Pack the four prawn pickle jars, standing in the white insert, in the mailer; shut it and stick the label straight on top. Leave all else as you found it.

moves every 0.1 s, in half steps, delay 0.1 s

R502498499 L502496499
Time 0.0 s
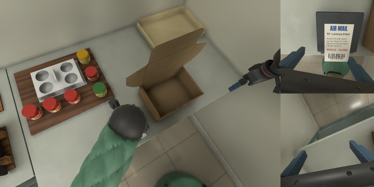C567 R630633319500600500405500470110e709615228 L499633264500600500595500530110e450578147

B500503499
B499510495
B498519489
B497529484
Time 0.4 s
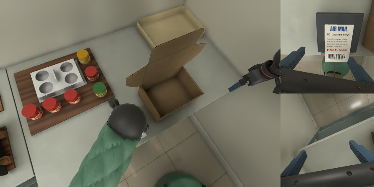C567 R629633317500600500404500471110e707615225 L498633265500600500596500529110e447578148

B497539479
B496546476
B496549474
B496553472
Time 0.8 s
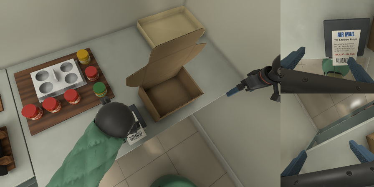C567 R624633310500600500403500476110e699615216 L490633265500600500597500524110e435577152

B496555471
B496553472
B496549473
B496544476
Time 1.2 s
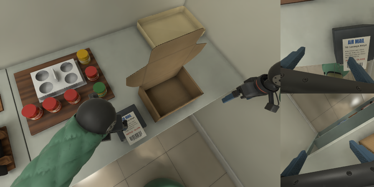C567 R618633302500600500401500485110e684615201 L480633268500600500599500516110e417578159

B497537481
B497529485
B498519490
hold
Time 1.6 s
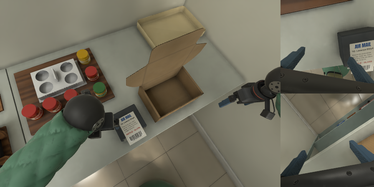C567 R613633296500600500401500490110e673615191 L474633270500600500599500510110e404578165

hold
hold
hold
hold
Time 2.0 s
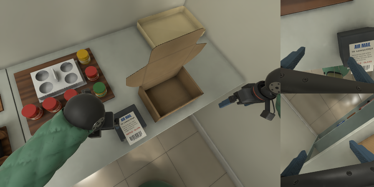C567 R614633296500600500400500490110e672615190 L474633270500600500600500510110e402578166

hold
hold
hold
hold
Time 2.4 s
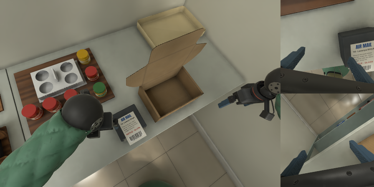C567 R612633296500600500400500490110e671615190 L473633270500600500600500510110e402578166

hold
R495484510502484502500e529474538 L472490528500510500466
R484470521502468504500e561446567 L440482558500518500500
R484464529502462504500e570430581 L425478575500522500500
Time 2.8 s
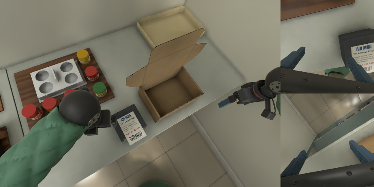C567 R611630298499600501402499479110e678610196 L467632276500600500600500504100e401575168

R484466529502462504500e563430579 L427480575500522500500
R484466527502462506500e538446565 L429478573502522500500
R484464525502460506500 L429476571502522502500
R484464525502460506500 L427476571502524502500
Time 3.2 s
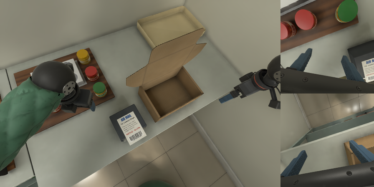C567 R607624304496600501412497453110e688598208 L452628292500600500599500487076e399570176

R482464525502460506500 L429478569502522500500
R482464527502462506500 L437480562502520500500
R484466527504462504500 L450484551500516502500
R484464527504462504500 L472488530
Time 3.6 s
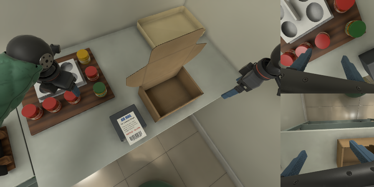C567 R604618310493600501427495432110e688594215 L439625304500600500596500474076e400566182

R484464525502462504500 L493492508502502500500
R484464525502462506500
R484464525502462506500
R484466525504462504500
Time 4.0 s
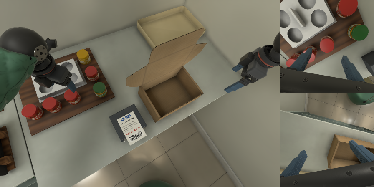C567 R600611316489599500448494415110e687589223 L437625307500600500596500472076e400565184

R484464527504462504500
R484466525502462504500
R484464527502462504500
R484466525502462504500e485464545
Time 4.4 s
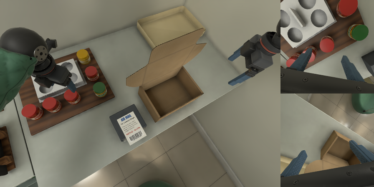C567 R596604321487599498474495403110e685583230 L437625307500600500596500472076e400565184

R484464525502462506500e498448552
R484464525504462506500e496448550
R486464527504460506500
R484464525502460504500
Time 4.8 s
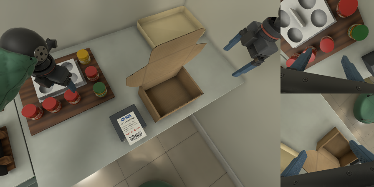C567 R592597327484599496502496400110e686574239 L437625307500600500596500472076e400565184

R484464525502462504500
R484464525502464504500
R484466525504462504500
R484464525504462506500 L502496498
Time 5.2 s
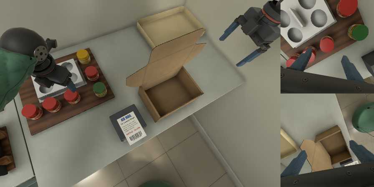C567 R588590333483598492530497405110e682568246 L437625307500600500596500472076e400565184

R486466523502464504500
R493478514502478502500
hold
hold
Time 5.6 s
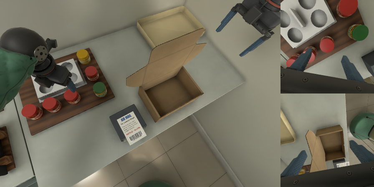C567 R586586337483598490549500413110e678563252 L437625307500600500596500472076e400565184

hold
hold
hold
R502496498 L502496498
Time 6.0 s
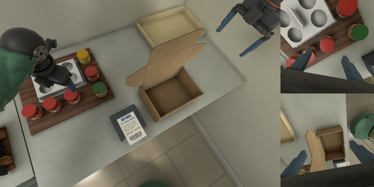C567 R586586337483598490549500413110e678563252 L437625307500600500596500472076e400565184

R502496496 L502494496
hold
R504496496
hold
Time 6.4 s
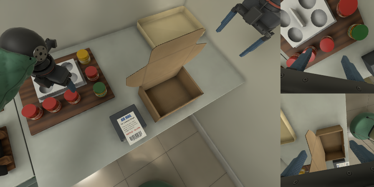C567 R586585337483598490549500413110e679563251 L437624306500600500596500472076e400565184

hold
L502540498
L502582498500502502500
L504596496
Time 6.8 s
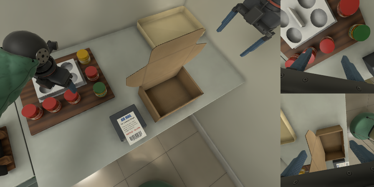C567 R586585337483598490549500413110e679563251 L437633306500600500596500471076e402568184

L502576498
L502560496500500500500
L502546496
L502524498
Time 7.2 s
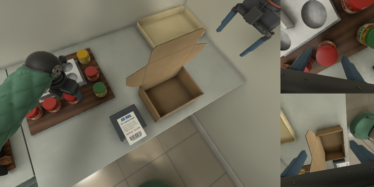C567 R586585337483598490549500413110e679563251 L437646306500600500596500471076e405572184

hold
hold
L502496496500500500460
L502498496500500500460
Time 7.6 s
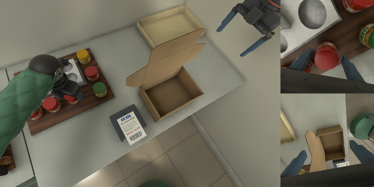C567 R586585337483598490549500413110e679563251 L437648306500600500596500471076e406573184

L500496498500500500460
L500496498500500500460
L502496498500500500460
L502496498500500500490
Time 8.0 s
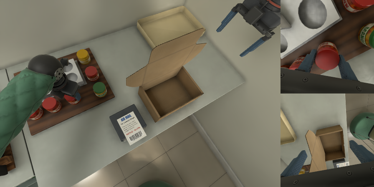C567 R586585337483598490549500413110e679563251 L437648306500600500596500471055e406573184

L502496498500500500490
L502496498500500500490
hold
hold
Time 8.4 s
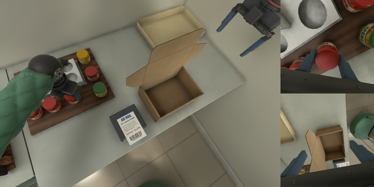C567 R586585337483598490549500413110e679563251 L437648306500600500596500471055e406573184

hold
hold
L502458500
L502426502
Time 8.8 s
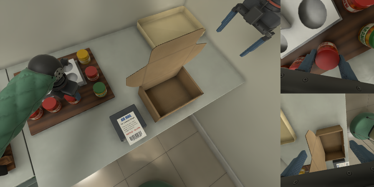C567 R586585337483598490549500413110e679563251 L437646306500600499596500471055e405573184

L497428510
L495456518
L485478545
L477490571
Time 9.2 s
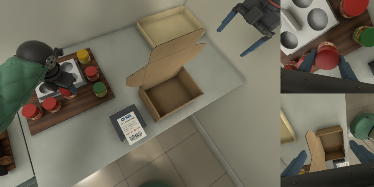C567 R586585337483598490549500413110e679563251 L435636311500600500596500471055e405570188

L472498590
L469498594502498502500e555488596
L467498598
L467496592
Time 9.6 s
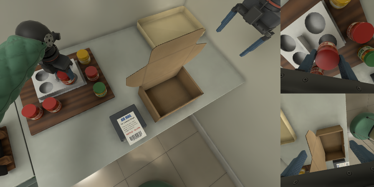C567 R586585337483598490549500413110e679563252 L429637329500600499596499472055e412569200

L474496578
L479494563
L487494535
hold
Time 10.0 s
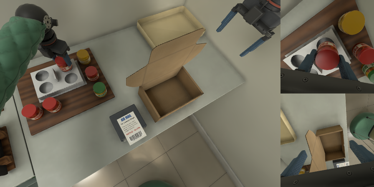C567 R586585337483598490549500413110e679563251 L423638345500600499596500472055e423564218

L500494498
hold
hold
L502500498
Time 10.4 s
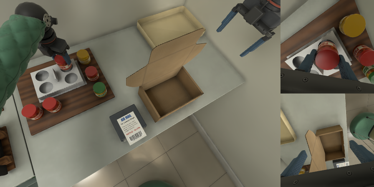C567 R586585337483598490549500413110e679563251 L423637345500600500596500471055e423564218

L500506498
L500514498
L502518496
L502522496
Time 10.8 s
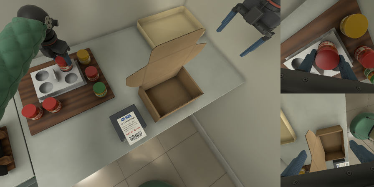C567 R586585337483598490549500413110e679563251 L423640345500600500596500471055e424565218

L502524496
L502522498
L502520498
hold
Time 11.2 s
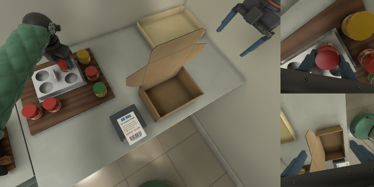C567 R586585337483598490549500413110e679563251 L423646345500600500596500472055e426566219

hold
L502494496
hold
L502496498500500500513
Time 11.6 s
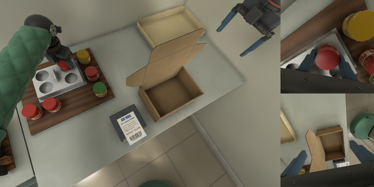C567 R586585337483598490549500413110e679563251 L423648345500600500596500472055e426567219

hold
hold
hold
L502490496
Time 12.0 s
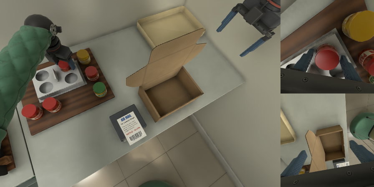C567 R586585337483598490549500413110e679563251 L423648345500600500596500471068e427567219

L502460496
L504432496500500500508
L514434495
L529462490
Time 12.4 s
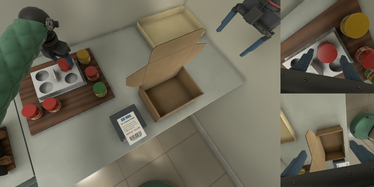C567 R586585337483598490549500413110e679563251 L424639345500600500596500471068e424565218

L557486484e516506507
L586496478e518514505
L604500473
L602500473
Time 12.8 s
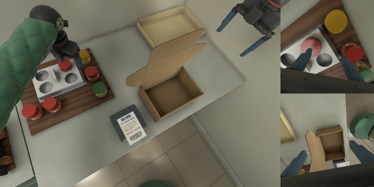C567 R586585337483598490549500413110e679563251 L437637341500600500596500471076e422567215

L592502476
L574500481
L541498487
L515498493
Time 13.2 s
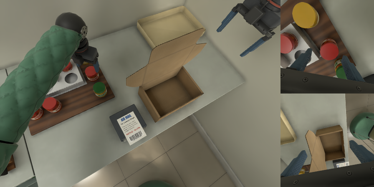C567 R586585337483598490549500413110e679563251 L454638337500600500596500471076e425572213

hold
hold
L502518498
L502538498502502500500
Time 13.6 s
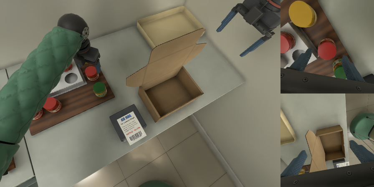C567 R586585337483598490549500413110e679563251 L454638337500600500596500471076e425572213

L502548496
L500540498
L500526498
hold
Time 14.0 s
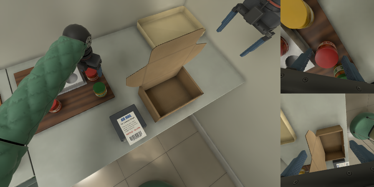C567 R586585337483598490549500413110e679563251 L455648337500600500596500471076e428575213

hold
L502494496500500500460
L502496498500500500460
L500496498500500500460
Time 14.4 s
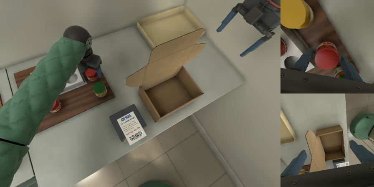C567 R586585337483598490549500413110e679563251 L455648337500600500596500471060e428575213

L500498498500500500460
L500498498500500500490
L500498498500500500490
L500498498500500500490
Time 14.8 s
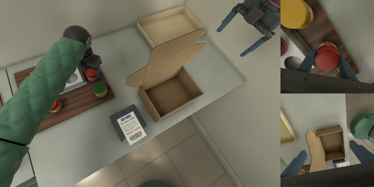C567 R586585337483598490549500413110e679563251 L455648337500600500596500470055e428575213

hold
hold
hold
hold
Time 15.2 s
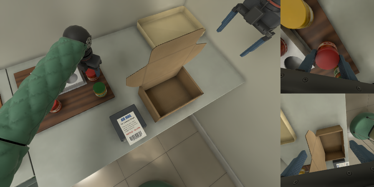C567 R586585337483598490549500413110e679563251 L455648337500600500596500470055e428575213

L500462498
L498430498
L492430497
L487456491
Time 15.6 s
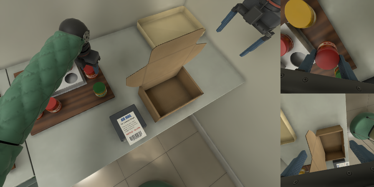C567 R586585337483598490549500413110e679563252 L454640337500600500596500470055e426574212

L469476486e492484505
L447486482
L429496477
L420502474
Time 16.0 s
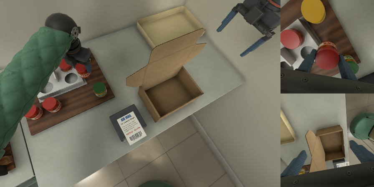C567 R586585337483598490549500413110e679563251 L446636334500600500596500470055e421570210

L428502475
L443498480500498502500
L471496488
hold
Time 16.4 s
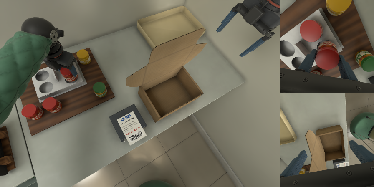C567 R586585337483598490549500413110e679563251 L432637330500600500596500471055e415569204

hold
hold
L502500498
L500506498
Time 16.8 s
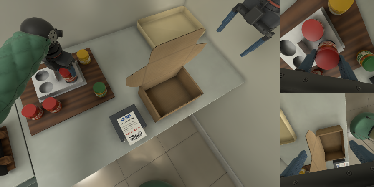C567 R586585337483598490549500413110e679563251 L431637330500600500596500471055e414569204

L500512496
L502516498
L504522498
L502526498
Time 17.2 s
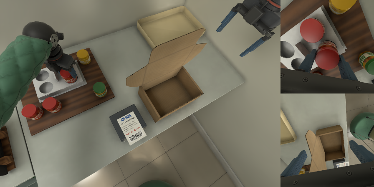C567 R586585337483598490549500413110e679563251 L431641330500600500596500471055e415570204

L502524496
L502520496
L502508498
hold
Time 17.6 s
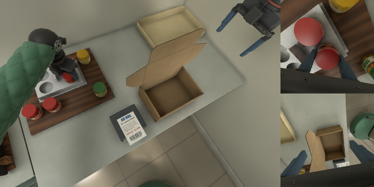C567 R586585337483598490549500413110e679563251 L431647330500600500596500471055e417572204

hold
hold
L502496498500500500513
hold
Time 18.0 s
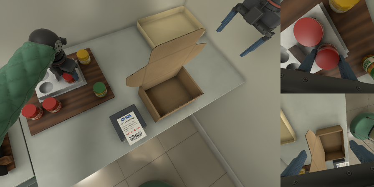C567 R586585337483598490549500413110e679563251 L431647330500600500596500471055e417572204

hold
hold
L500478496
L500446496
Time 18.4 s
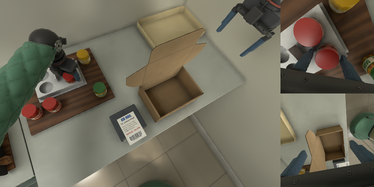C567 R586585337483598490549500413110e679563251 L431647330500600500596500471068e417572204

L497432492502500500508
L495450486
L480474467
L464490443e470490468
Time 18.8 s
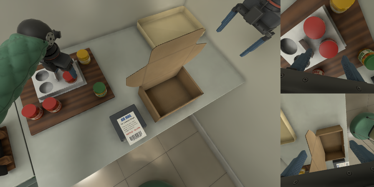C567 R586585337483598490549500413110e679563251 L430637328500600501596501471076e413569202

L447496422
L442498416
L442500414
L444500414
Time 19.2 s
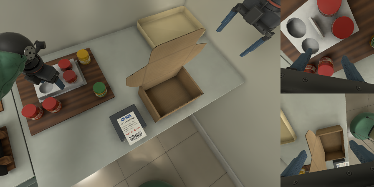C567 R586585337483598490549500413110e679563251 L419637313500600501596501471076e402566188

L442498414
L444498416
L446500420
R502498498 L453500430
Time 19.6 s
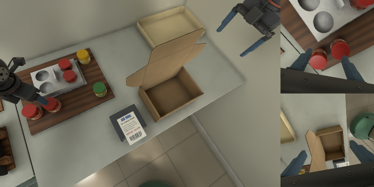C567 R586585337483598490549500413110e679563251 L405637293500600501596501471076e390559168

L469498452
L486496475
hold
hold
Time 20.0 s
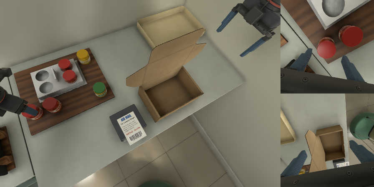C567 R586585337483598490549500413110e679563251 L401638287500600501596500471076e387556162

hold
L500516502
L500538504
L502550504
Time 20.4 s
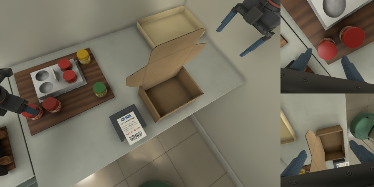C567 R586585337483598490549500413110e679563251 L400642288500600500596500471076e388558163

L502544500500500500500
L500524498
L502506498
hold
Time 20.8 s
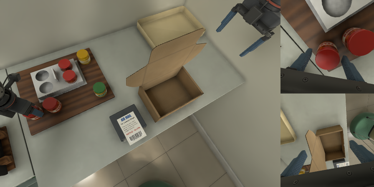C567 R586585337483598490549500413110e679563251 L400648288500600500596500471076e390561164

L504496496500500500460
L502496496500500500460
L502496498500500500460
L502496498500500500460
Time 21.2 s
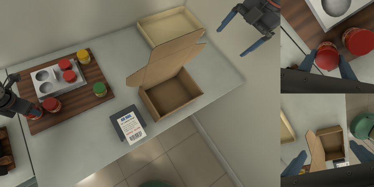C567 R586585337483598490549500413110e679563251 L400648288500600500596500471055e390561164

L502496500500500500490
L502496498500500500490
L502496498500500500490
hold
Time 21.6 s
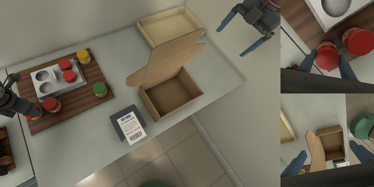C567 R586585337483598490549500413110e679563251 L400648288500600500596500471055e390561165

hold
hold
hold
L502458500
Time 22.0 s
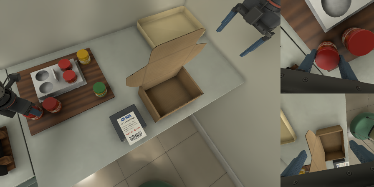C567 R586585337483598490549500413110e679563251 L400648288500600500596500471055e390561164

L502426502
L499426512
L500456522
L498478554
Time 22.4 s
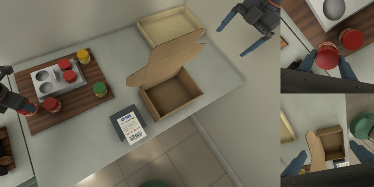C567 R586585337483598490549500413110e679563251 L400638290500600500596500471055e388558164

L498490582e544526593
L499498600e556526612
L498498608502500502500e564522619
L498498608e571516623
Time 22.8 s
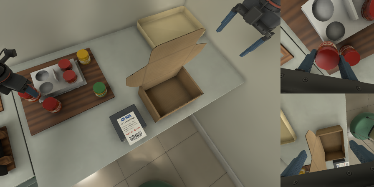C567 R586585337483598490549500413110e679563252 L399637307501600499596499471055e395561178

L499498600e573508624
L500494588
L501494572
L499494540
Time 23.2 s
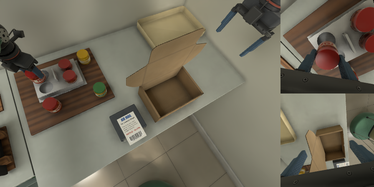C567 R586585337483598490549500413110e679563251 L398637328501600500596499471055e406562199

hold
L500496496
hold
hold
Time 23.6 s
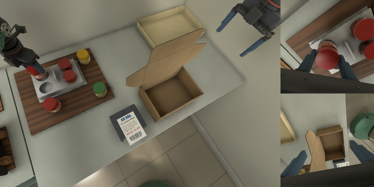C567 R586585337483598490549500413110e679563251 L398638331500600500596500471055e410562205

L502500498
L502506498
L502514498
L502518498
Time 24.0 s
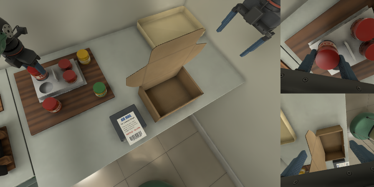C567 R586585337483598490549500413110e679563251 L399640332500600500596500471055e411563206

L502524496
L502526496
L502522496
L502518498
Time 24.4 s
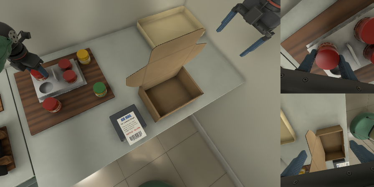C567 R586585337483598490549500413110e679563251 L398645332500600500596500471055e413564206

L502508498
hold
hold
L500496496500500500513
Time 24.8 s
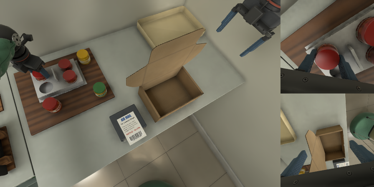C567 R586585337483598490549500413110e679563251 L398648332500600500596500471055e414565207

hold
hold
hold
L502490496
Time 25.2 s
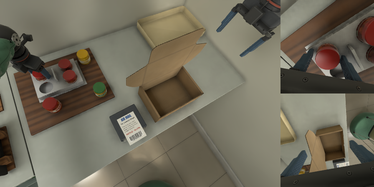C567 R586585337483598490549500413110e679563251 L398648332500600500596500471068e414565207

L504462496
L504434494500498500508
L507436490
L514462477500494500500
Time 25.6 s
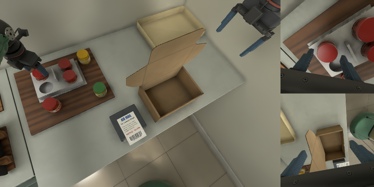C567 R586585337483598490549500413110e679563251 L399639331500600500596500472073e411563205

L525484454500488500500
L537492432500480500500e477512454
L546498417500476500500
L550500411500476500500
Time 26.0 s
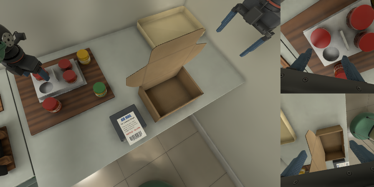C567 R586585337483598490549500413110e679563251 L404637321499600500598501482076e405564195

L553500409500476498500
L551500409500474498500
L546500421500476498500
L537502436498482500500
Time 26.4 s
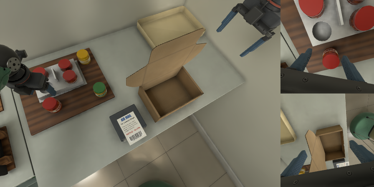C567 R586585337483598490549500413110e679563251 L415637300499600501600501502076e396566175

L522500465498490500500
L509498487
hold
hold
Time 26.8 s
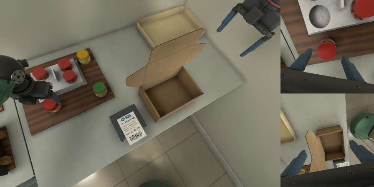C567 R586585337483598490549500413110e679563251 L418638296499600500600501506076e395566172

L502518496
L502540496
L502548496
L502540498
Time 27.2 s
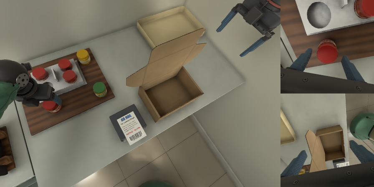C567 R586585337483598490549500413110e679563251 L418644296500600500600500506076e397568172

L502524498
hold
hold
L500496498502500500460
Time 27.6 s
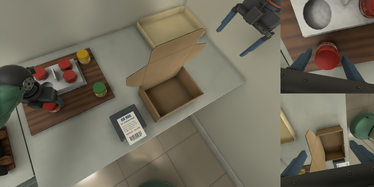C567 R586585337483598490549500413110e679563251 L418648296500600500600500506076e398570172

L500496498500500500460
L502496496500500500460
L502496498500500500460
L502496498500500500490
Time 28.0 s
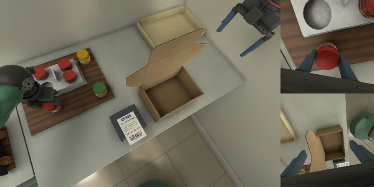C567 R586585337483598490549500413110e679563251 L418648296500600500600500506055e398570172

L502496498500500500490
L502496498500500500490
hold
hold
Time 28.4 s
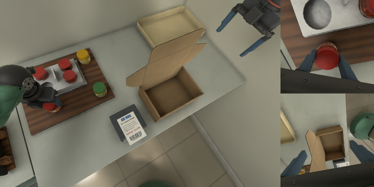C567 R586585337483598490549500413110e679563251 L418648296500600500600500506054e398570172

hold
hold
L500458498
L498424502
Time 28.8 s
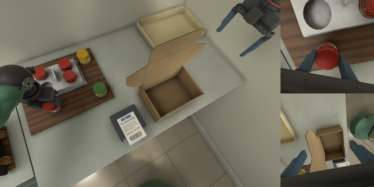C567 R586585337483598490549500413110e679563251 L418648296500600500600500506054e398570172

L493426514502498500500
L490456525500494500500e509492539
L472484554500486500500
L456496579500480500500
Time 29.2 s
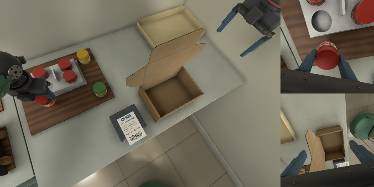C567 R586585337483598490549500413110e679563251 L416636300500600500600500509054e396566174

L456502583500478500500
L465500568502482502500
L481496537502490502500
hold
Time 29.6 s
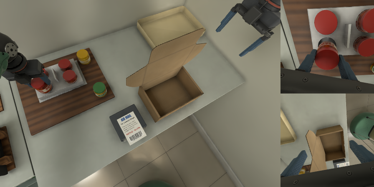C567 R586586338483598490549500413110e679563252 L407638316500600500597500522054e403568188

hold
hold
hold
hold
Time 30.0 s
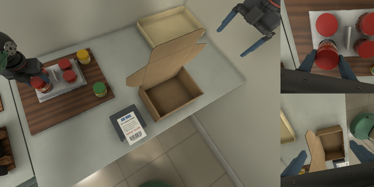C567 R586585337483598490549500413110e679563251 L406637316500600500597500523054e404567189

L502498502
L502496502
hold
hold
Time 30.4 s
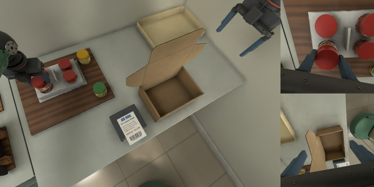C567 R586585337483598490549500413110e679563251 L407638317500600500597500523054e404568190

hold
hold
L502500498
L502506498
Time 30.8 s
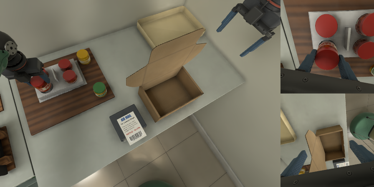C567 R586585337483598490549500413110e679563251 L406638317500600500597500523054e404568189

L502514498
L502518498
L502522496
L500524496
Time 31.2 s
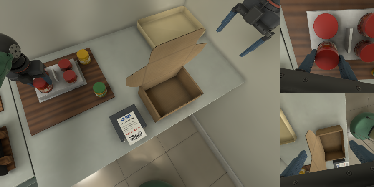C567 R586585337483598490549500413110e679563251 L407642317500600500597500523054e405569190

L500524498
L502518498
L502508496
hold
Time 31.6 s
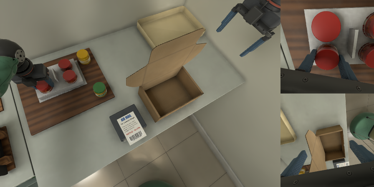C567 R586585337483598490549500413110e679563251 L406647317500600500597500523054e407571190

L502496498
hold
L502496498500500500513
L502496498
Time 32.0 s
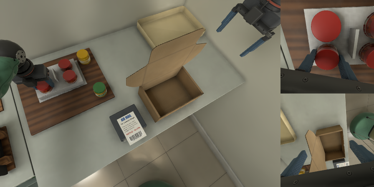C567 R586585337483598490549500413110e679563251 L406647317500600500597500523054e407571190

hold
hold
L502490498
L502462498
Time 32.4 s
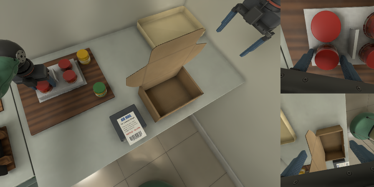C567 R586585337483598490549500413110e679563251 L406647317500600500597500523067e407571191

L504436500502500500461
L508440507502496500500
L513466517500490500500
L524486536498480500500
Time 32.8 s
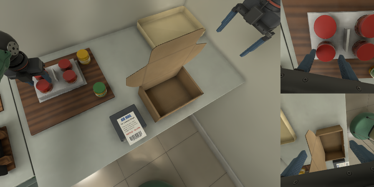C567 R586585337483598490549500413110e679563251 L407638318500600501597500525046e405568190

L532496552500470500500
L538502555500470500500
L533500546500472500500e551502568
L518498523
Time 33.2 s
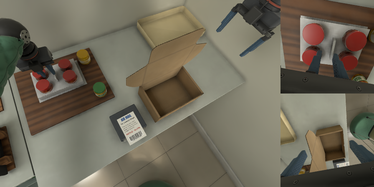C567 R586585337483598490549500413110e679563251 L413638329500600500590500543028e413570200

L506494506502494500500
hold
hold
hold
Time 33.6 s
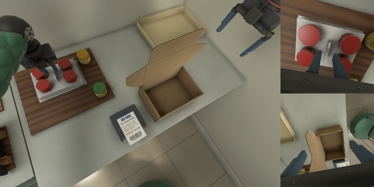C567 R586585337483598490549500413110e679563251 L415638331500600500588499547028e415570203

hold
hold
L504496498
hold
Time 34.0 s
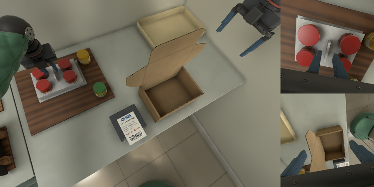C567 R586585337483598490549500413110e679563251 L415638331500600500588499547028e415570203

hold
hold
L502516496
L502538496
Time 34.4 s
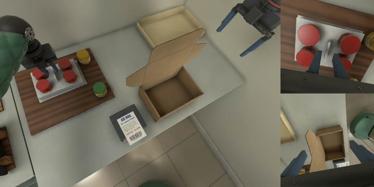C567 R586585337483598490549500413110e679563251 L415638331500600501588499547028e415570203

L502548498
L500540498500500502500
L500520498
hold
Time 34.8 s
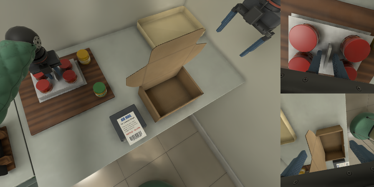C567 R586585337483598490549500413110e679563251 L415648331500600500588500547028e418573204

hold
L502494496500500500471
hold
hold
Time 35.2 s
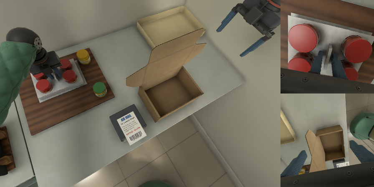C567 R586585337483598490549500413110e679563251 L415648331500600500588500547005e418573204

hold
hold
hold
L502450500
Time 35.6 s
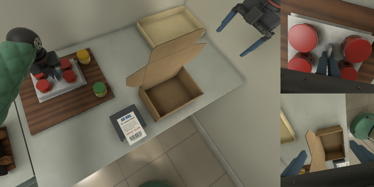C567 R586585337483598490549500413110e679563251 L415648331500600500588500547005e418573204

L502406498
L504380498
L511390489
L528416478e488484501
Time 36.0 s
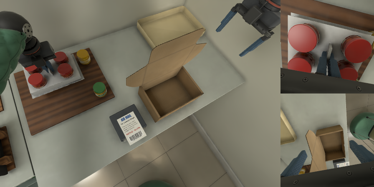C567 R586585337483598490549500413110e679563251 L415633330500600500588500547005e414570202

L543444465e491496491
L564474446e494512477
L577486435e496520468
L589492426e498524466
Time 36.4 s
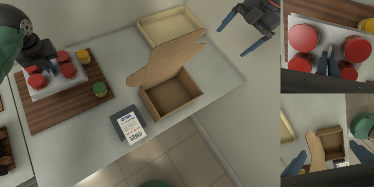C567 R586585337483598490549500413110e679563251 L427624320500600500588500547005e408570193

L589490426e500524468
L587490426e502522472
L589490426e506522474
L587490428e508522476
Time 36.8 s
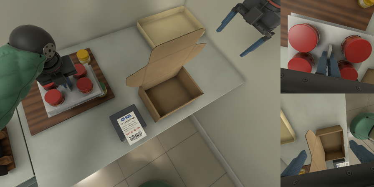C567 R586585337483598490549500413110e679563251 L446624305500600500588500547005e406574183

L587492428e510524479
L589492426e509524481
L587490428e511524485
L587490428500498500500e515524487
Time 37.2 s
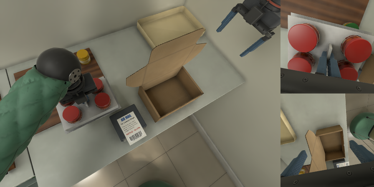C567 R586585337483598490549500413110e679563251 L461624292500600500588500547005e406577178

L591492426e519526487
L591492432e525528494
L595494439e532532504
L605492457e545540521
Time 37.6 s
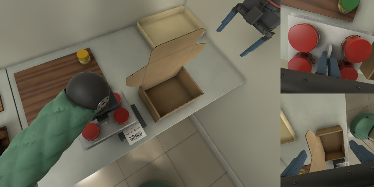C567 R586585337483598490549500413110e679563251 L480624277500600500588500548005e408582173

L608492480e559542540
L610494508e572542559
L606492532e581536574
L600492553e586530584
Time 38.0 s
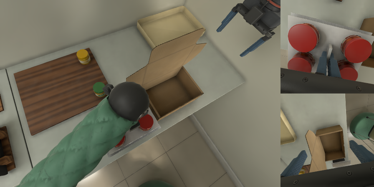C567 R586585337483598490549500413110e678563252 L504624277499600500588500548005e423592182

L592492563e586522586
L588492566e584514586
L587492568e586508584
L587490570e588502582
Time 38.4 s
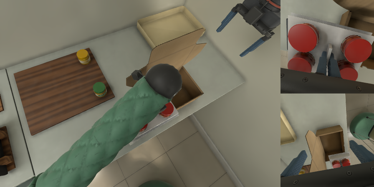C567 R586585337483598490549500413110e678563252 L521625289499600500588501548005e436595195

L585492568e589498578
L583490568e589494576
L582492566e587488574
L576492562e581484568
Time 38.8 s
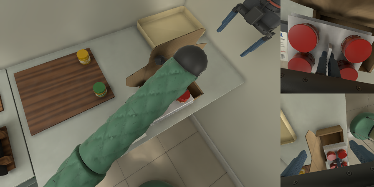C567 R586585337483598490549500413110e679563251 L539625304499600500588501548005e454595210

L561492550502498498500e568484555
L534490526
L510490507
hold
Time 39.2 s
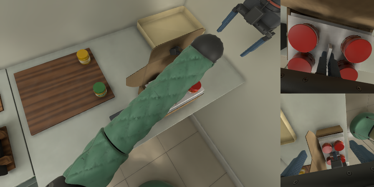C567 R587586337483598490549500413110e679563251 L550625313500600500587500549005e466593220

hold
hold
hold
L498492500
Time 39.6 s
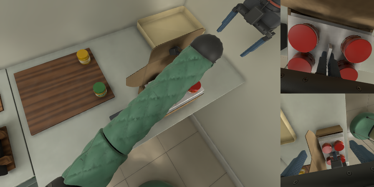C567 R586585337483598490549500413110e679563251 L550625313500600500587500549005e466593220

L494492498
hold
L496492496
hold
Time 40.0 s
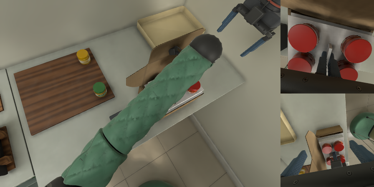C567 R587585337483598490549500413110e679563251 L549625313500600500587500549005e466593219

hold
L498498500
L496506502
L494516502
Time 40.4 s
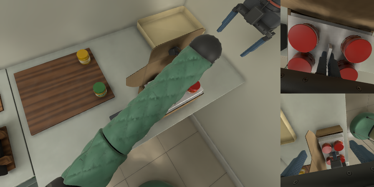C567 R586585337483598490549500413110e679563251 L549626313500600500587500549005e466593219

L496526500
L496544498
L498560496
L498570496
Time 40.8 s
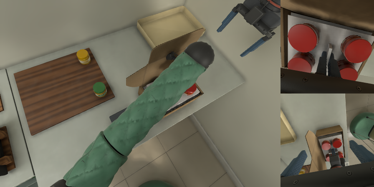C567 R586585337483598490549500413110e679563251 L549635314500600500587500549005e466595218

L498568496
L498550498
L498530498e512498507
L498508498
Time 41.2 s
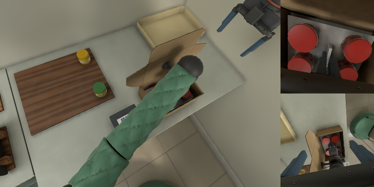C567 R586585337483598490549500413110e679563251 L549649313500600500587500549005e468598214

hold
hold
hold
L498498498500500500519
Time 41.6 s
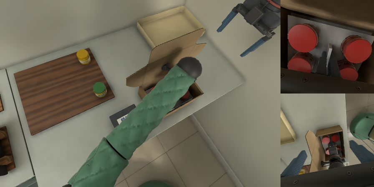C567 R586585337483598490549500413110e679563251 L549650313500600500587500549005e468598214

hold
hold
hold
hold
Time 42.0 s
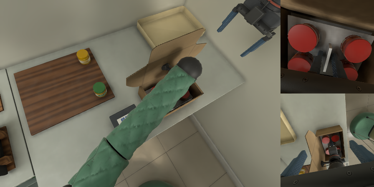C567 R586585337483598490549500413110e679563251 L549650313500600500587500549024e468598215

hold
L498490496
L501452492
L499414490502502500510
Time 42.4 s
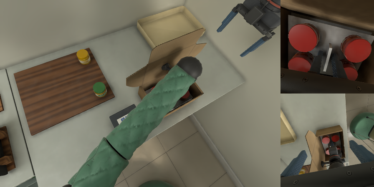C567 R586585337483598490549500413110e679563252 L549649313500600500587500549024e468598215

L489406487506510498500
L475426482510518497500
L463442481514524495500
L457456483518528495500e433480485
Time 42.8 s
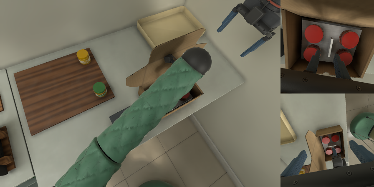C567 R586585337483598490549500413110e679563252 L546632311502600506591496541034e462596215

L453460483520532495500
L455462481521532493500
L455462481519532493500
L455462481519532493500
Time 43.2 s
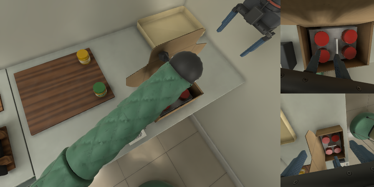C567 R586585337483598490549500413110e679563251 L537624307509598519598488518034e446592209

L455462481521532493500
L455462479521532493500
L453460479520532495500
L455462479520532495500
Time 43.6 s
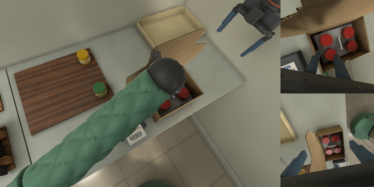C567 R586585337483598490549500413110e679563251 L527616304518594530598483493034e430588200

L455464481521532493500
L459464483519532493500
L459466485521532493500
L459470487521532493500
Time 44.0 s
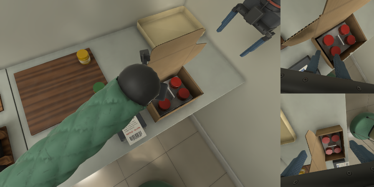C567 R586585337483598490549500413110e679563252 L518609300530588538593482468034e416581190

L459476491521532493500
R498500502500500500460 L458478495521532493500
R484516521502500496460 L460484499521532493500
R471536544504500494460 L458488501520532495500
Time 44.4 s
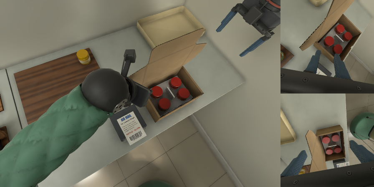C567 R585586338483598490549500413110e678563252 L509604299543580542582485445034e405574181

R462544555505500492460 L457492507520532495500
R464542554505500490460 L457496511519532493500
R469536544507500492470 L457502515521532493500
R478526533506500494500 L459506517521532493500
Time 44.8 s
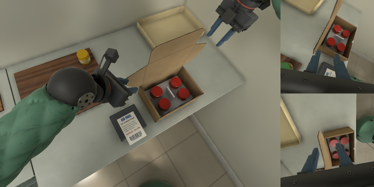C567 R578595349489599493549499413035e667562257 L500604301556572541566491425034e397567175

R491508515 L463508519520530495500
R502500504 L467508520518526495500
L483506513512516497500
L496500504
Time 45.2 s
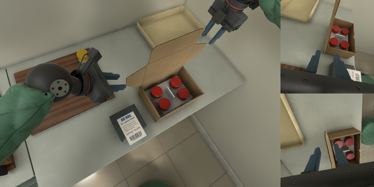C567 R575598352491599495549500413034e663561259 L492606305567564538550499413034e395565173

hold
R500496498
hold
hold
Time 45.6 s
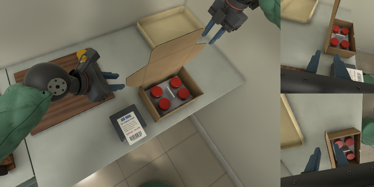C567 R575598352491599495549500413034e662561259 L491606306567564538549500413034e395565172

L504498496
L506498496
hold
hold
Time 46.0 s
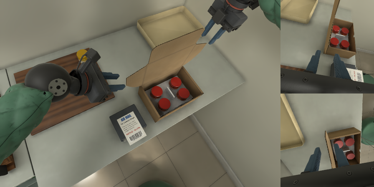C567 R575598352491599495549500413034e662561259 L492607305567564538549500413034e395566172

R502496498 L502496498
hold
R500510496 L510504503
R498538496500502500500 L525518510
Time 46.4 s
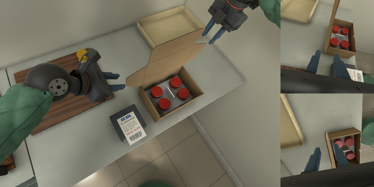C567 R575598352491599495549500413034e662561259 L492607306567564538549500413034e395566172

R498554496 L537528517
R498552496 L541530519e535528541
R500534496 L537528519
R500516496 L533524514
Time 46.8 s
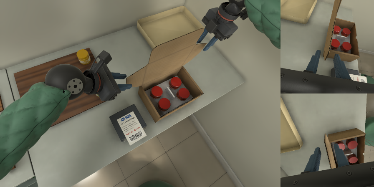C567 R574609352491599495549500413034e661564258 L499613310567564538549500413034e400570177

L524516508
L510504503
R502496496
hold
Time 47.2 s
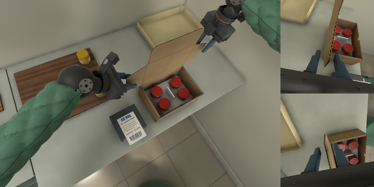C567 R574610352491599495548500413034e661565257 L502616311567564538549500413034e403573180

R502498498500500500466 L502498498500502500466
hold
hold
hold
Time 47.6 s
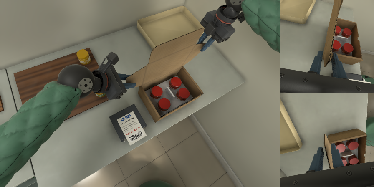C567 R574610352491599495548500413009e661565257 L502616312568564537548500412013e404573180

hold
hold
hold
hold
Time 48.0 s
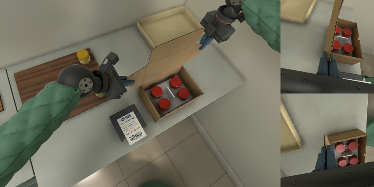C567 R574610352491599495548500413002e661566257 L502616312567564537548500412002e404573180

hold
hold
L502494496
hold
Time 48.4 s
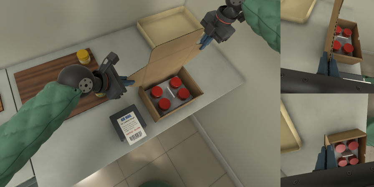C567 R574610352491599495549500413002e661566257 L502616312567564537548500412002e404573180

hold
hold
R507496492500516500500 L507494490500484500500
R509496485500532500500 L511494485500468502500
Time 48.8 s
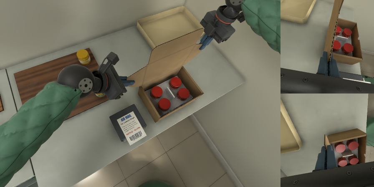C567 R574610352491599495548500412002e661566257 L502616312567564538549500413002e403573180

R510496479500538500500 L513494481500460502500
R510498479500540500500 L515494481500462500500
R508498478500542500500 L517498483498460500500
R507498480500542500500 L519498485500460500500
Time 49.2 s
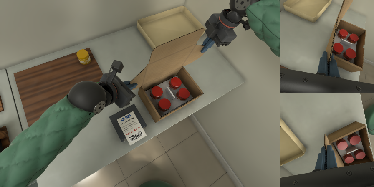C567 R576610348489599498522500402002e664569254 L505616308553564555571500430002e403575174

R503498480500540500500 L519498487500460500500
R503498480500540500500 L521498489500460500500
R502496478500542500500 L521498489500460498500
R500496478500540500500 L523498490500460498500
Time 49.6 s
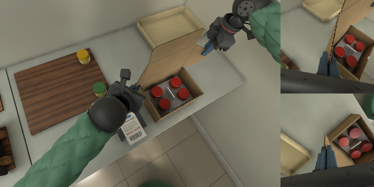C567 R576610344489599501493500400002e665574250 L508616306535565568589500454002e412588167

R497498480500540500500 L523496492500460500500
R495498480500540500500 L523496494500460500500
R495498480500540500500 L522496496500460500500
R493498481500540500500 L522498496500460498500
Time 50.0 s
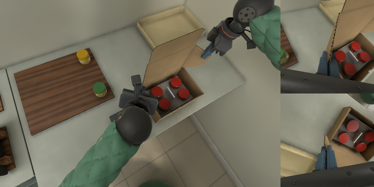C567 R575610340490599504464500407002e665578246 L511616305513565575598500482002e428603163

R491498481500540500500 L522496498500462500500
R489498483500540500500 L524496498500462500500
R489498483500540500500 L524496500502462500500
R487498483500540500500 L524496502502462500500
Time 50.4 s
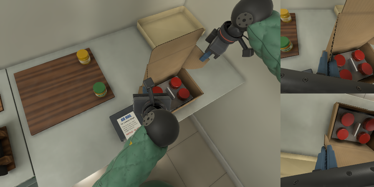C567 R573610337492600506438500421002e662583243 L515616304491565576599500511002e448615163

R487498485502540500500 L524496504500462500500
R485498485500540500500 L524496504500460498500
R485498487500540502500 L522496506500462498500
R487500487504536502500 L522498504502466500500
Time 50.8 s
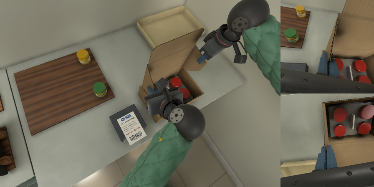C567 R570610334494600508418500442002e658587241 L519616305469564570592500540002e468622166

R495508480515524509500 L521504493514478507500e539506509
R508516472527510516500 L519512481527494514500
R514522467535502520500 L516518475533502518500
R516526467535500518500 L514520475533502518500
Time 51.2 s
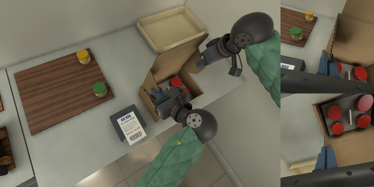C567 R571612330488597522411499455002e660594233 L523618304456552573585500552002e477624166

R514528471535498519500 L514524479535502519500
R514532473535498519500 L512528479535502519500e483500479
R512534475533500518500 L511528481531500518500e487500489
R510534475531500518518 L509528485529500516500
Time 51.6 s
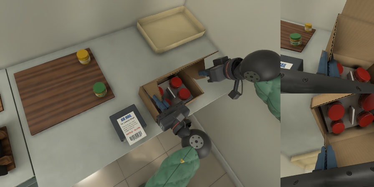C567 R574618325475585546411498454002e672602215 L525623300450524583586498551002e473625157

R505522482517498509500 L507518490517502509500
R501510490506498502500
L500502498
R500494496500500498540
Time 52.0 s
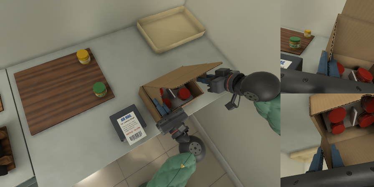C567 R575622322469577555411498454020e678606203 L526626298449512585586498551002e471625156

R512466479500496496540
R521438461498488494527
R523430460497478490500
R518436467497470486500
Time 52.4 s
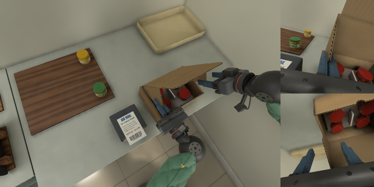C567 R578614317469579553414500449068e682604203 L526626298449511585586498551002e472625156

R514442471495466484500
R512442473495464484500
R508444476495464484500
R503444480495466484500
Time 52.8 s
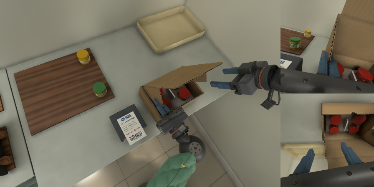C567 R581602312466584543429508430068e692595210 L526626298449511585586498551002e472625156

R495446488495466484500
R488448495495464484500
R482454501493464483500
R478460504493466481500
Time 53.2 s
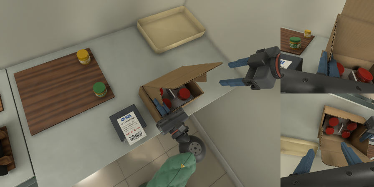C567 R580591310467590530453512413068e694583224 L526626298449511585586498551002e471625156

R473464510495466484500
R469464514495466484500
R465466518495466484500
R463468519495466484500
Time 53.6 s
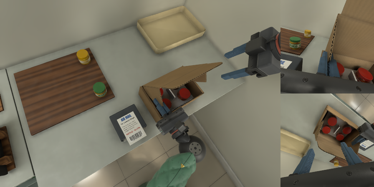C567 R575585313472594521474513404068e689577234 L526626298449511585586498551002e471625156

R460472521495466484500
R462478521497468484500
R463484517497466484500
R467490516495466484500
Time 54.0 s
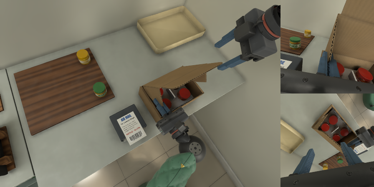C567 R567581318479597512500512401068e680570246 L526626298449511585586498551002e471625156

R467498516495466484500
R471506512495468484500
R471516510497466484500
R477526506497466484500
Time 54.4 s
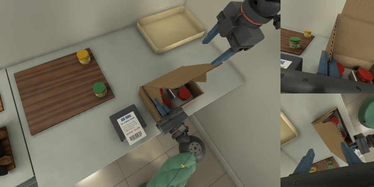C567 R561581321489599504526507404068e671563255 L526626298449511585586498551002e471625156

R480538503497466486500
R486544499497470486500
R499542484497482490500
R510532471
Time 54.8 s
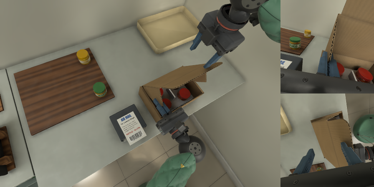C567 R557590322499600500547500412068e664560259 L526626298449511585586498551002e471625156

R518532465500498500500
R516538467
R514544473
R509550481
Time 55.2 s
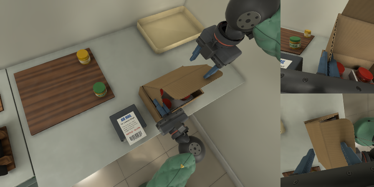C567 R560597316500600499549500413067e668564256 L526627298449511586586498551002e471625155

R503552488
R500548496
R496544502
R493542508
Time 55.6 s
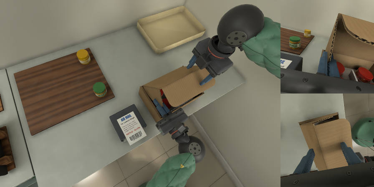C567 R561607315500600499549499413068e669567253 L526627298450511586586499551002e471625155

R491536511
R489528513
R493516510
hold
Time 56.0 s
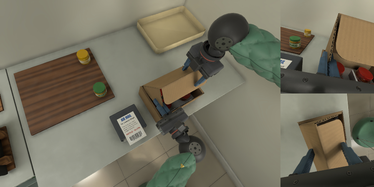C567 R559614318500600499549499413069e666569252 L526627298449512585586498551002e471625155

hold
hold
L500498498500500500516
hold
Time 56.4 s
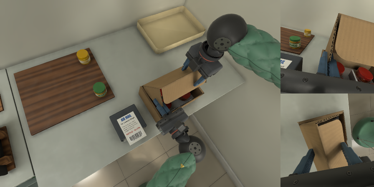C567 R559614318500600499549499413069e666570252 L526627298449512585586498551002e471625155

hold
hold
L505496484
L519494457500502500500
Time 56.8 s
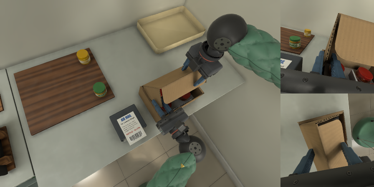C567 R559614318500600499549499413069e666570252 L526627298449512585586499551018e472625155

R500502498 L533492434
R502510494 L541488425500502502500e509506465
R505520488506502502500 L529488432497504508508e492500473
R507524484514502507500 L501490452494510522500
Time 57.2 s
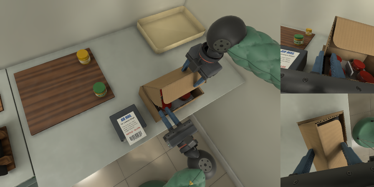C567 R559616317500600499549499413069e666570252 L533625285451512586587500549018e473626148

R507530482519500511497 L480494467490516531500
R507534482525500514508 L474494472490518533500
R507534482527502514500 L476494472490518533500
R507532484525502514500 L476492472489518535500
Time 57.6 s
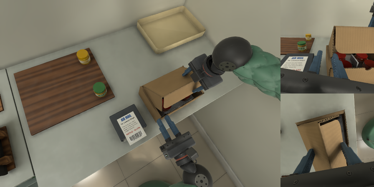C567 R561621314492599515548517414068e674574246 L530624278459509591590521539026e462623144

R507530486525500516500 L476492470489518535500e428470499
R505528488523500514500 L476494470490516533500e430468501
R505528488521500514500 L476494470489516535500
R503526492521500514500 L476496470487518535500
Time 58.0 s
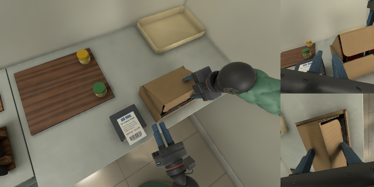C567 R563628311481592534545538419069e684580235 L525623271469507595583550523026e443615141

R505520488512500507505 L478494472488518533500
R507510482494502498500 L476494470490518533500
R510506479479502488513 L478496470490518533500
R512506479471500484500 L476496470489518535500e434456503
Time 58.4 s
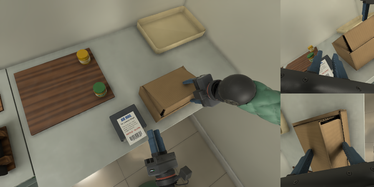C567 R564631309481592535544540420082e686581232 L521623266479508597573568510026e432609139

R512508477467500482503 L476496468487518535500e433452507
R512510479465500481500 L476494468488516533500
R509512481465500481500 L480496469490518533500
R507512486469500484500 L480496469490518533500
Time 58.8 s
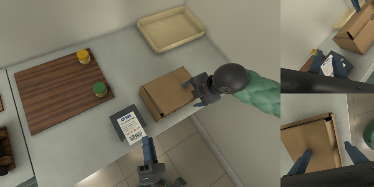C567 R566633305493599513548515414087e682579237 L516622260488513598554584495026e418599139

R505514490479500488500 L478496468489518535500
R504516494490500493500 L480496469489518535500
R504514496 L480496471490518533500e449446510
L480496469488516533500e453446513
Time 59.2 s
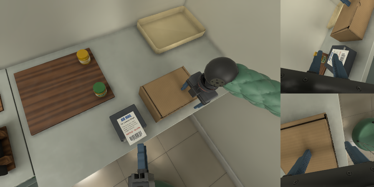C567 R566637304500600500549500413086e676579241 L511622254497519598530594483026e407588138

R500482502500500500460 L484496475490514527500
R492446505500500500460 L493498487
R475422516500500500460 L498498498500502504500
R454426531500500500460
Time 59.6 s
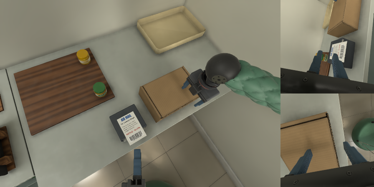C567 R565630305500600501549501413070e676578242 L508622250502524597514596476026e399580139

R437434542500500500460
R431442545500500500460
R439448540
R450456533
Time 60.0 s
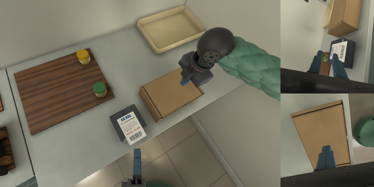C567 R552618314500600500549500413000e664573251 L508622250502524597514596476026e399580139

R466468522 L504496496
hold
R500494500
hold
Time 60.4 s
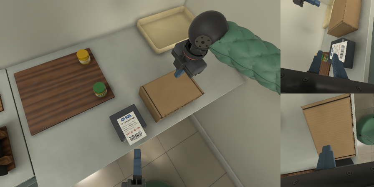C567 R546613318500600500549500413000e656570256 L508622250502524597514596476026e399580139

hold
hold
hold
R502498498 L500500500
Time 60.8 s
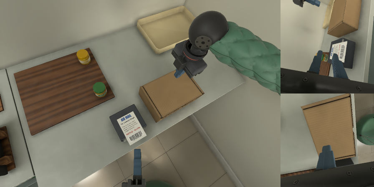C567 R546613318500600500549500413000e656570256 L508622250502524597514596476026e399580139

R502498498
hold
hold
L505544508
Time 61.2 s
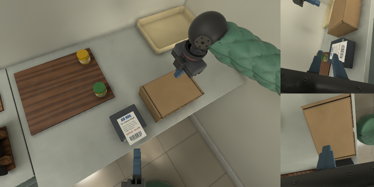C567 R546613318500600500549500413000e656570256 L508622250502524597514596476026e399580139

L507586521
L506584528
L504554532e522524524
L503528538e516516531
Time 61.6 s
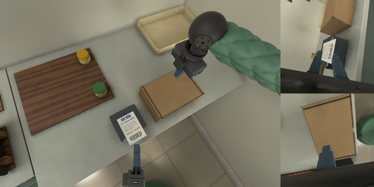C567 R546613318500600500549500413000e656570256 L508637255502524597514596476026e404586139

R502498498 L503510540e514512531
L502502526e508508523
hold
hold
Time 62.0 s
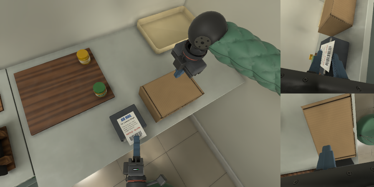C567 R546613318500600500549500413000e655570256 L508639262502524597514596476026e407588144

L502496496500500500474
hold
hold
hold
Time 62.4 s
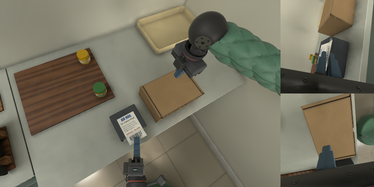C567 R546613318500600500549500413000e655570256 L508639262502524597514596476000e407588144

hold
hold
L510456499
L522416502
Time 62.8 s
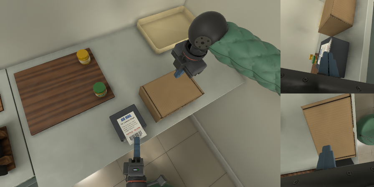C567 R546613318500600500549500413000e655570256 L509639262502524597514596476000e407588144

L541406519e507502539
L557422542e528520560
L570438561e547534573
L573450567e557540576
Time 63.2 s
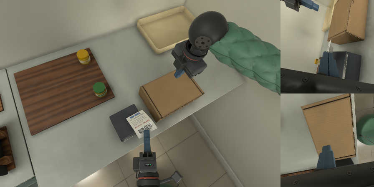C567 R546613318500600500549500413000e656570256 L518622268502524597514596476000e408589150

L577462572e564540581
L579474572500502500500
L581488572
L581500572
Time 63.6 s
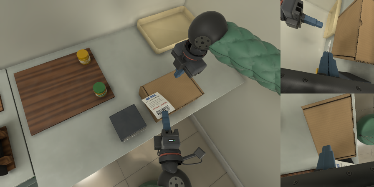C567 R546613318500600500549500413000e655570256 L535615285502524597514596476000e425599169

L581512574e585532576
L579520572e583526572
L566520561e572520559
L555518546e559514546
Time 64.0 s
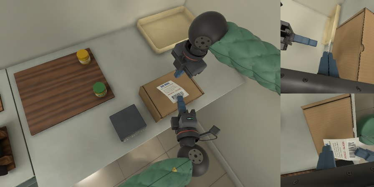C567 R546613318500600500549500413000e655570256 L550619299502524597514596476000e438604179

L530510524
hold
hold
hold
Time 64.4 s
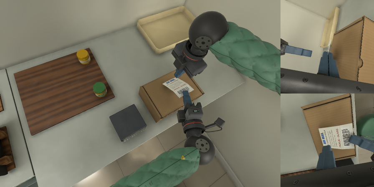C567 R546613318500600500549500413000e655570256 L555621304502524597514596476000e446606185

L500498498
hold
R500518502 L500516498
R500554506 L500546494
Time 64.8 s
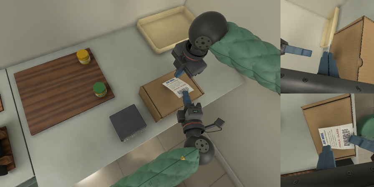C567 R546615318500600500549500413000e655570255 L555622304503524597514596476000e446606184

R497580510 L501560492
R497586510500498500500 L500554494
R497568508 L498534496
R500548502
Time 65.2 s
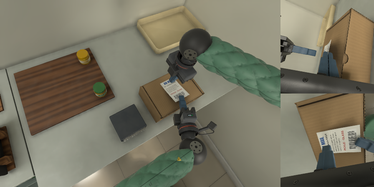C567 R545631321500600500549500413000e652575253 L555633303503524597514596476000e448609181

R500528500 L500502498
R500522498
R500516498
hold
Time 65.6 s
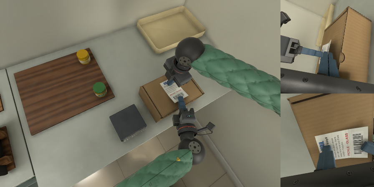C567 R545637321500600500549500413000e651577252 L555634303503524597514596476000e448609181

hold
hold
L500496498500500500513
hold
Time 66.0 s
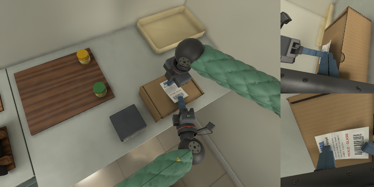C567 R545637321500600500549500413000e651577252 L555634303503524597514596476000e448609181

hold
hold
L503494490e501498508
L508490476e500500502
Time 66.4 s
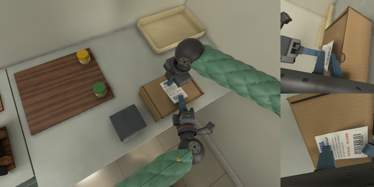C567 R545637321500600500549500413000e651577252 L555633303503524597514596476013e448609181

L521488455e507506492
L541490437e519516483
L542498439
L529504460
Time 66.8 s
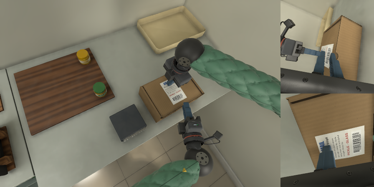C567 R545637321500600500549500413000e651577252 L560632293503524597514596476013e449610178

L511520487
L502542500
R500502498502500500518 L495546508
R500502498504500502500 L493534512
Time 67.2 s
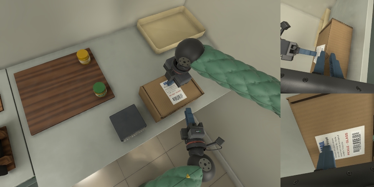C567 R545637321500600500549500413000e651577252 L562638291503524597514596476013e452613175

R505504492506500504540 L493516512
R509504485506500504500
R514504477504500502522
R514506473
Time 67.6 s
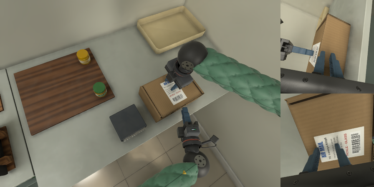C567 R546637319497600504549505413049e654578250 L561642293503524597514596476013e453613175

R516506471500500500521
R516508471
R514508473502500500506e515504493
R514510473 Le501496514
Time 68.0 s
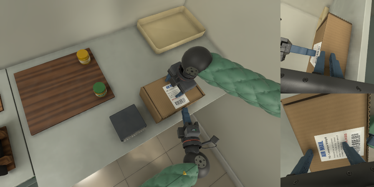C567 R548637315497600504549505413080e658579248 L561642292503524597514596476013e453613175

R512510477
hold
hold
hold
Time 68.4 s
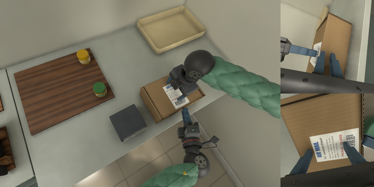C567 R550637313497600505549506413080e661579247 L562642292503524597514596476013e452613175

R505510492500500500500
hold
hold
R502490494496500498500 L514474475500498500540
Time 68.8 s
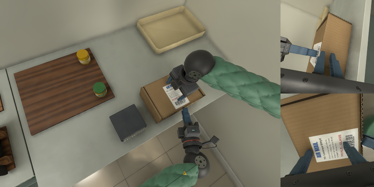C567 R550637312497600504549505413080e661579247 L562642292503524597514596476013e452613176

R502468494490500495500 L530448448500498500540
R500434496 L537430436500500500540
R500410498498500498500 L532424440500500500524e506502496
R500400498 L528430448
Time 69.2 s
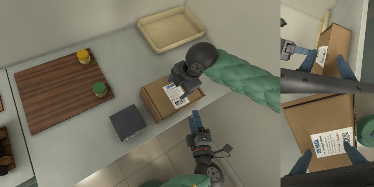C567 R550626312500600500549500413082e661575250 L568629281502525597514596475060e454615172

R500408498 L521448463502500500500
R500420500 L514472479
R498438498 L505488492
R498466498
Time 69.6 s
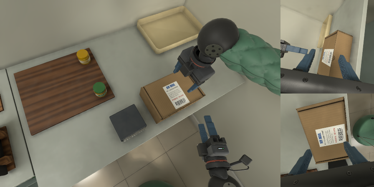C567 R550611312500600500549500413082e661571253 L571622276502524597514596476060e455615171

hold
hold
hold
hold
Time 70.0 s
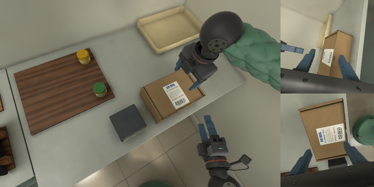C567 R550609312500600500549500413082e661569254 L570623276502524597514596476060e455615171

hold
R505536492502500502480
R507576486504500502500
R509598481506500502500
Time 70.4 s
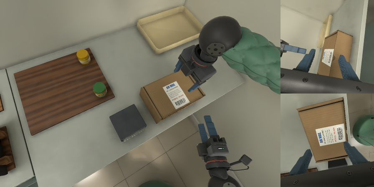C567 R551614311499600500549501413082e662570253 L570623276502524597514596476060e455615171

R507594482506502502500
R507580486506502502500
R505564490
R502544494
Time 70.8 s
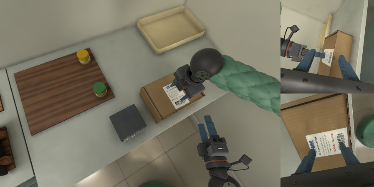C567 R552633308498600504548505413062e664578247 L571623276502524597514596476060e455615171

R500530496
R498512498
R500506498502500502528
hold
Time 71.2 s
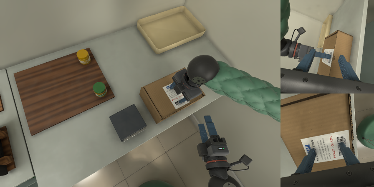C567 R552637308498600504548505413062e664580245 L571622276502524597514596476060e455615171

hold
R500508496500500500500
hold
hold
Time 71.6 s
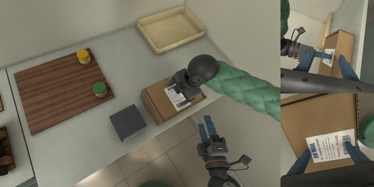C567 R552637308498600504548504413090e664580245 L570623276502524597514596476060e455615171

R500488496
R500466496
R498434502500500500500
R496410506498500498500
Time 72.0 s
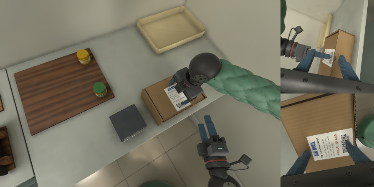C567 R552633308497600504548505413090e664579245 L571623277502524597514596476060e455615171

R493402508496500498500
R493404508496500498500
R494422506496500498500
R496438504496500498500
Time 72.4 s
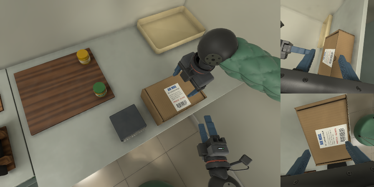C567 R551612310499600501548502413090e663572252 L571623276502524597514596476060e455615171

R498466500
R500484500
hold
hold
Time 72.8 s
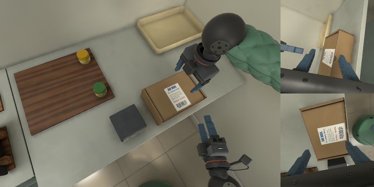C567 R551608311500600500548500413090e662570253 L571623276502524597514596476060e455615171

hold
hold
R498498496
hold
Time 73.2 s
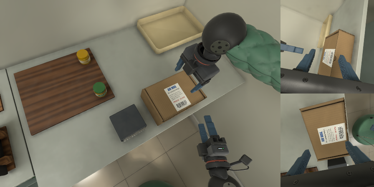C567 R551608311500600500548500413090e662570254 L571623276502524597514596476060e455615171

hold
hold
hold
hold
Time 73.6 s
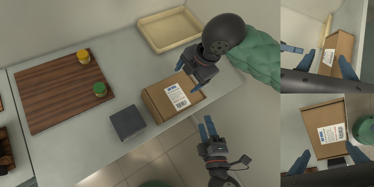C567 R551608310500600500548500413090e662570254 L571623276502524597514596476060e455615171

hold
hold
hold
hold
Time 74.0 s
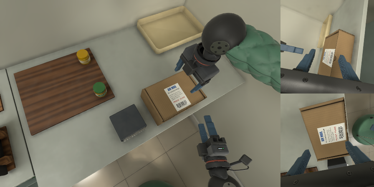C567 R551608310500600500548500413090e662570254 L571623276502524597514596476060e455615171

hold
hold
hold
hold
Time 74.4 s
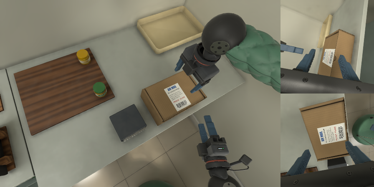C567 R551608310500600500548500413090e662570254 L571623276502524597514596476060e455615171

hold
hold
hold
hold
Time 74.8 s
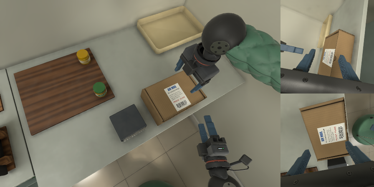C567 R551608310500600500548500413090e662570254 L571623276502524597514596476060e455615171

done
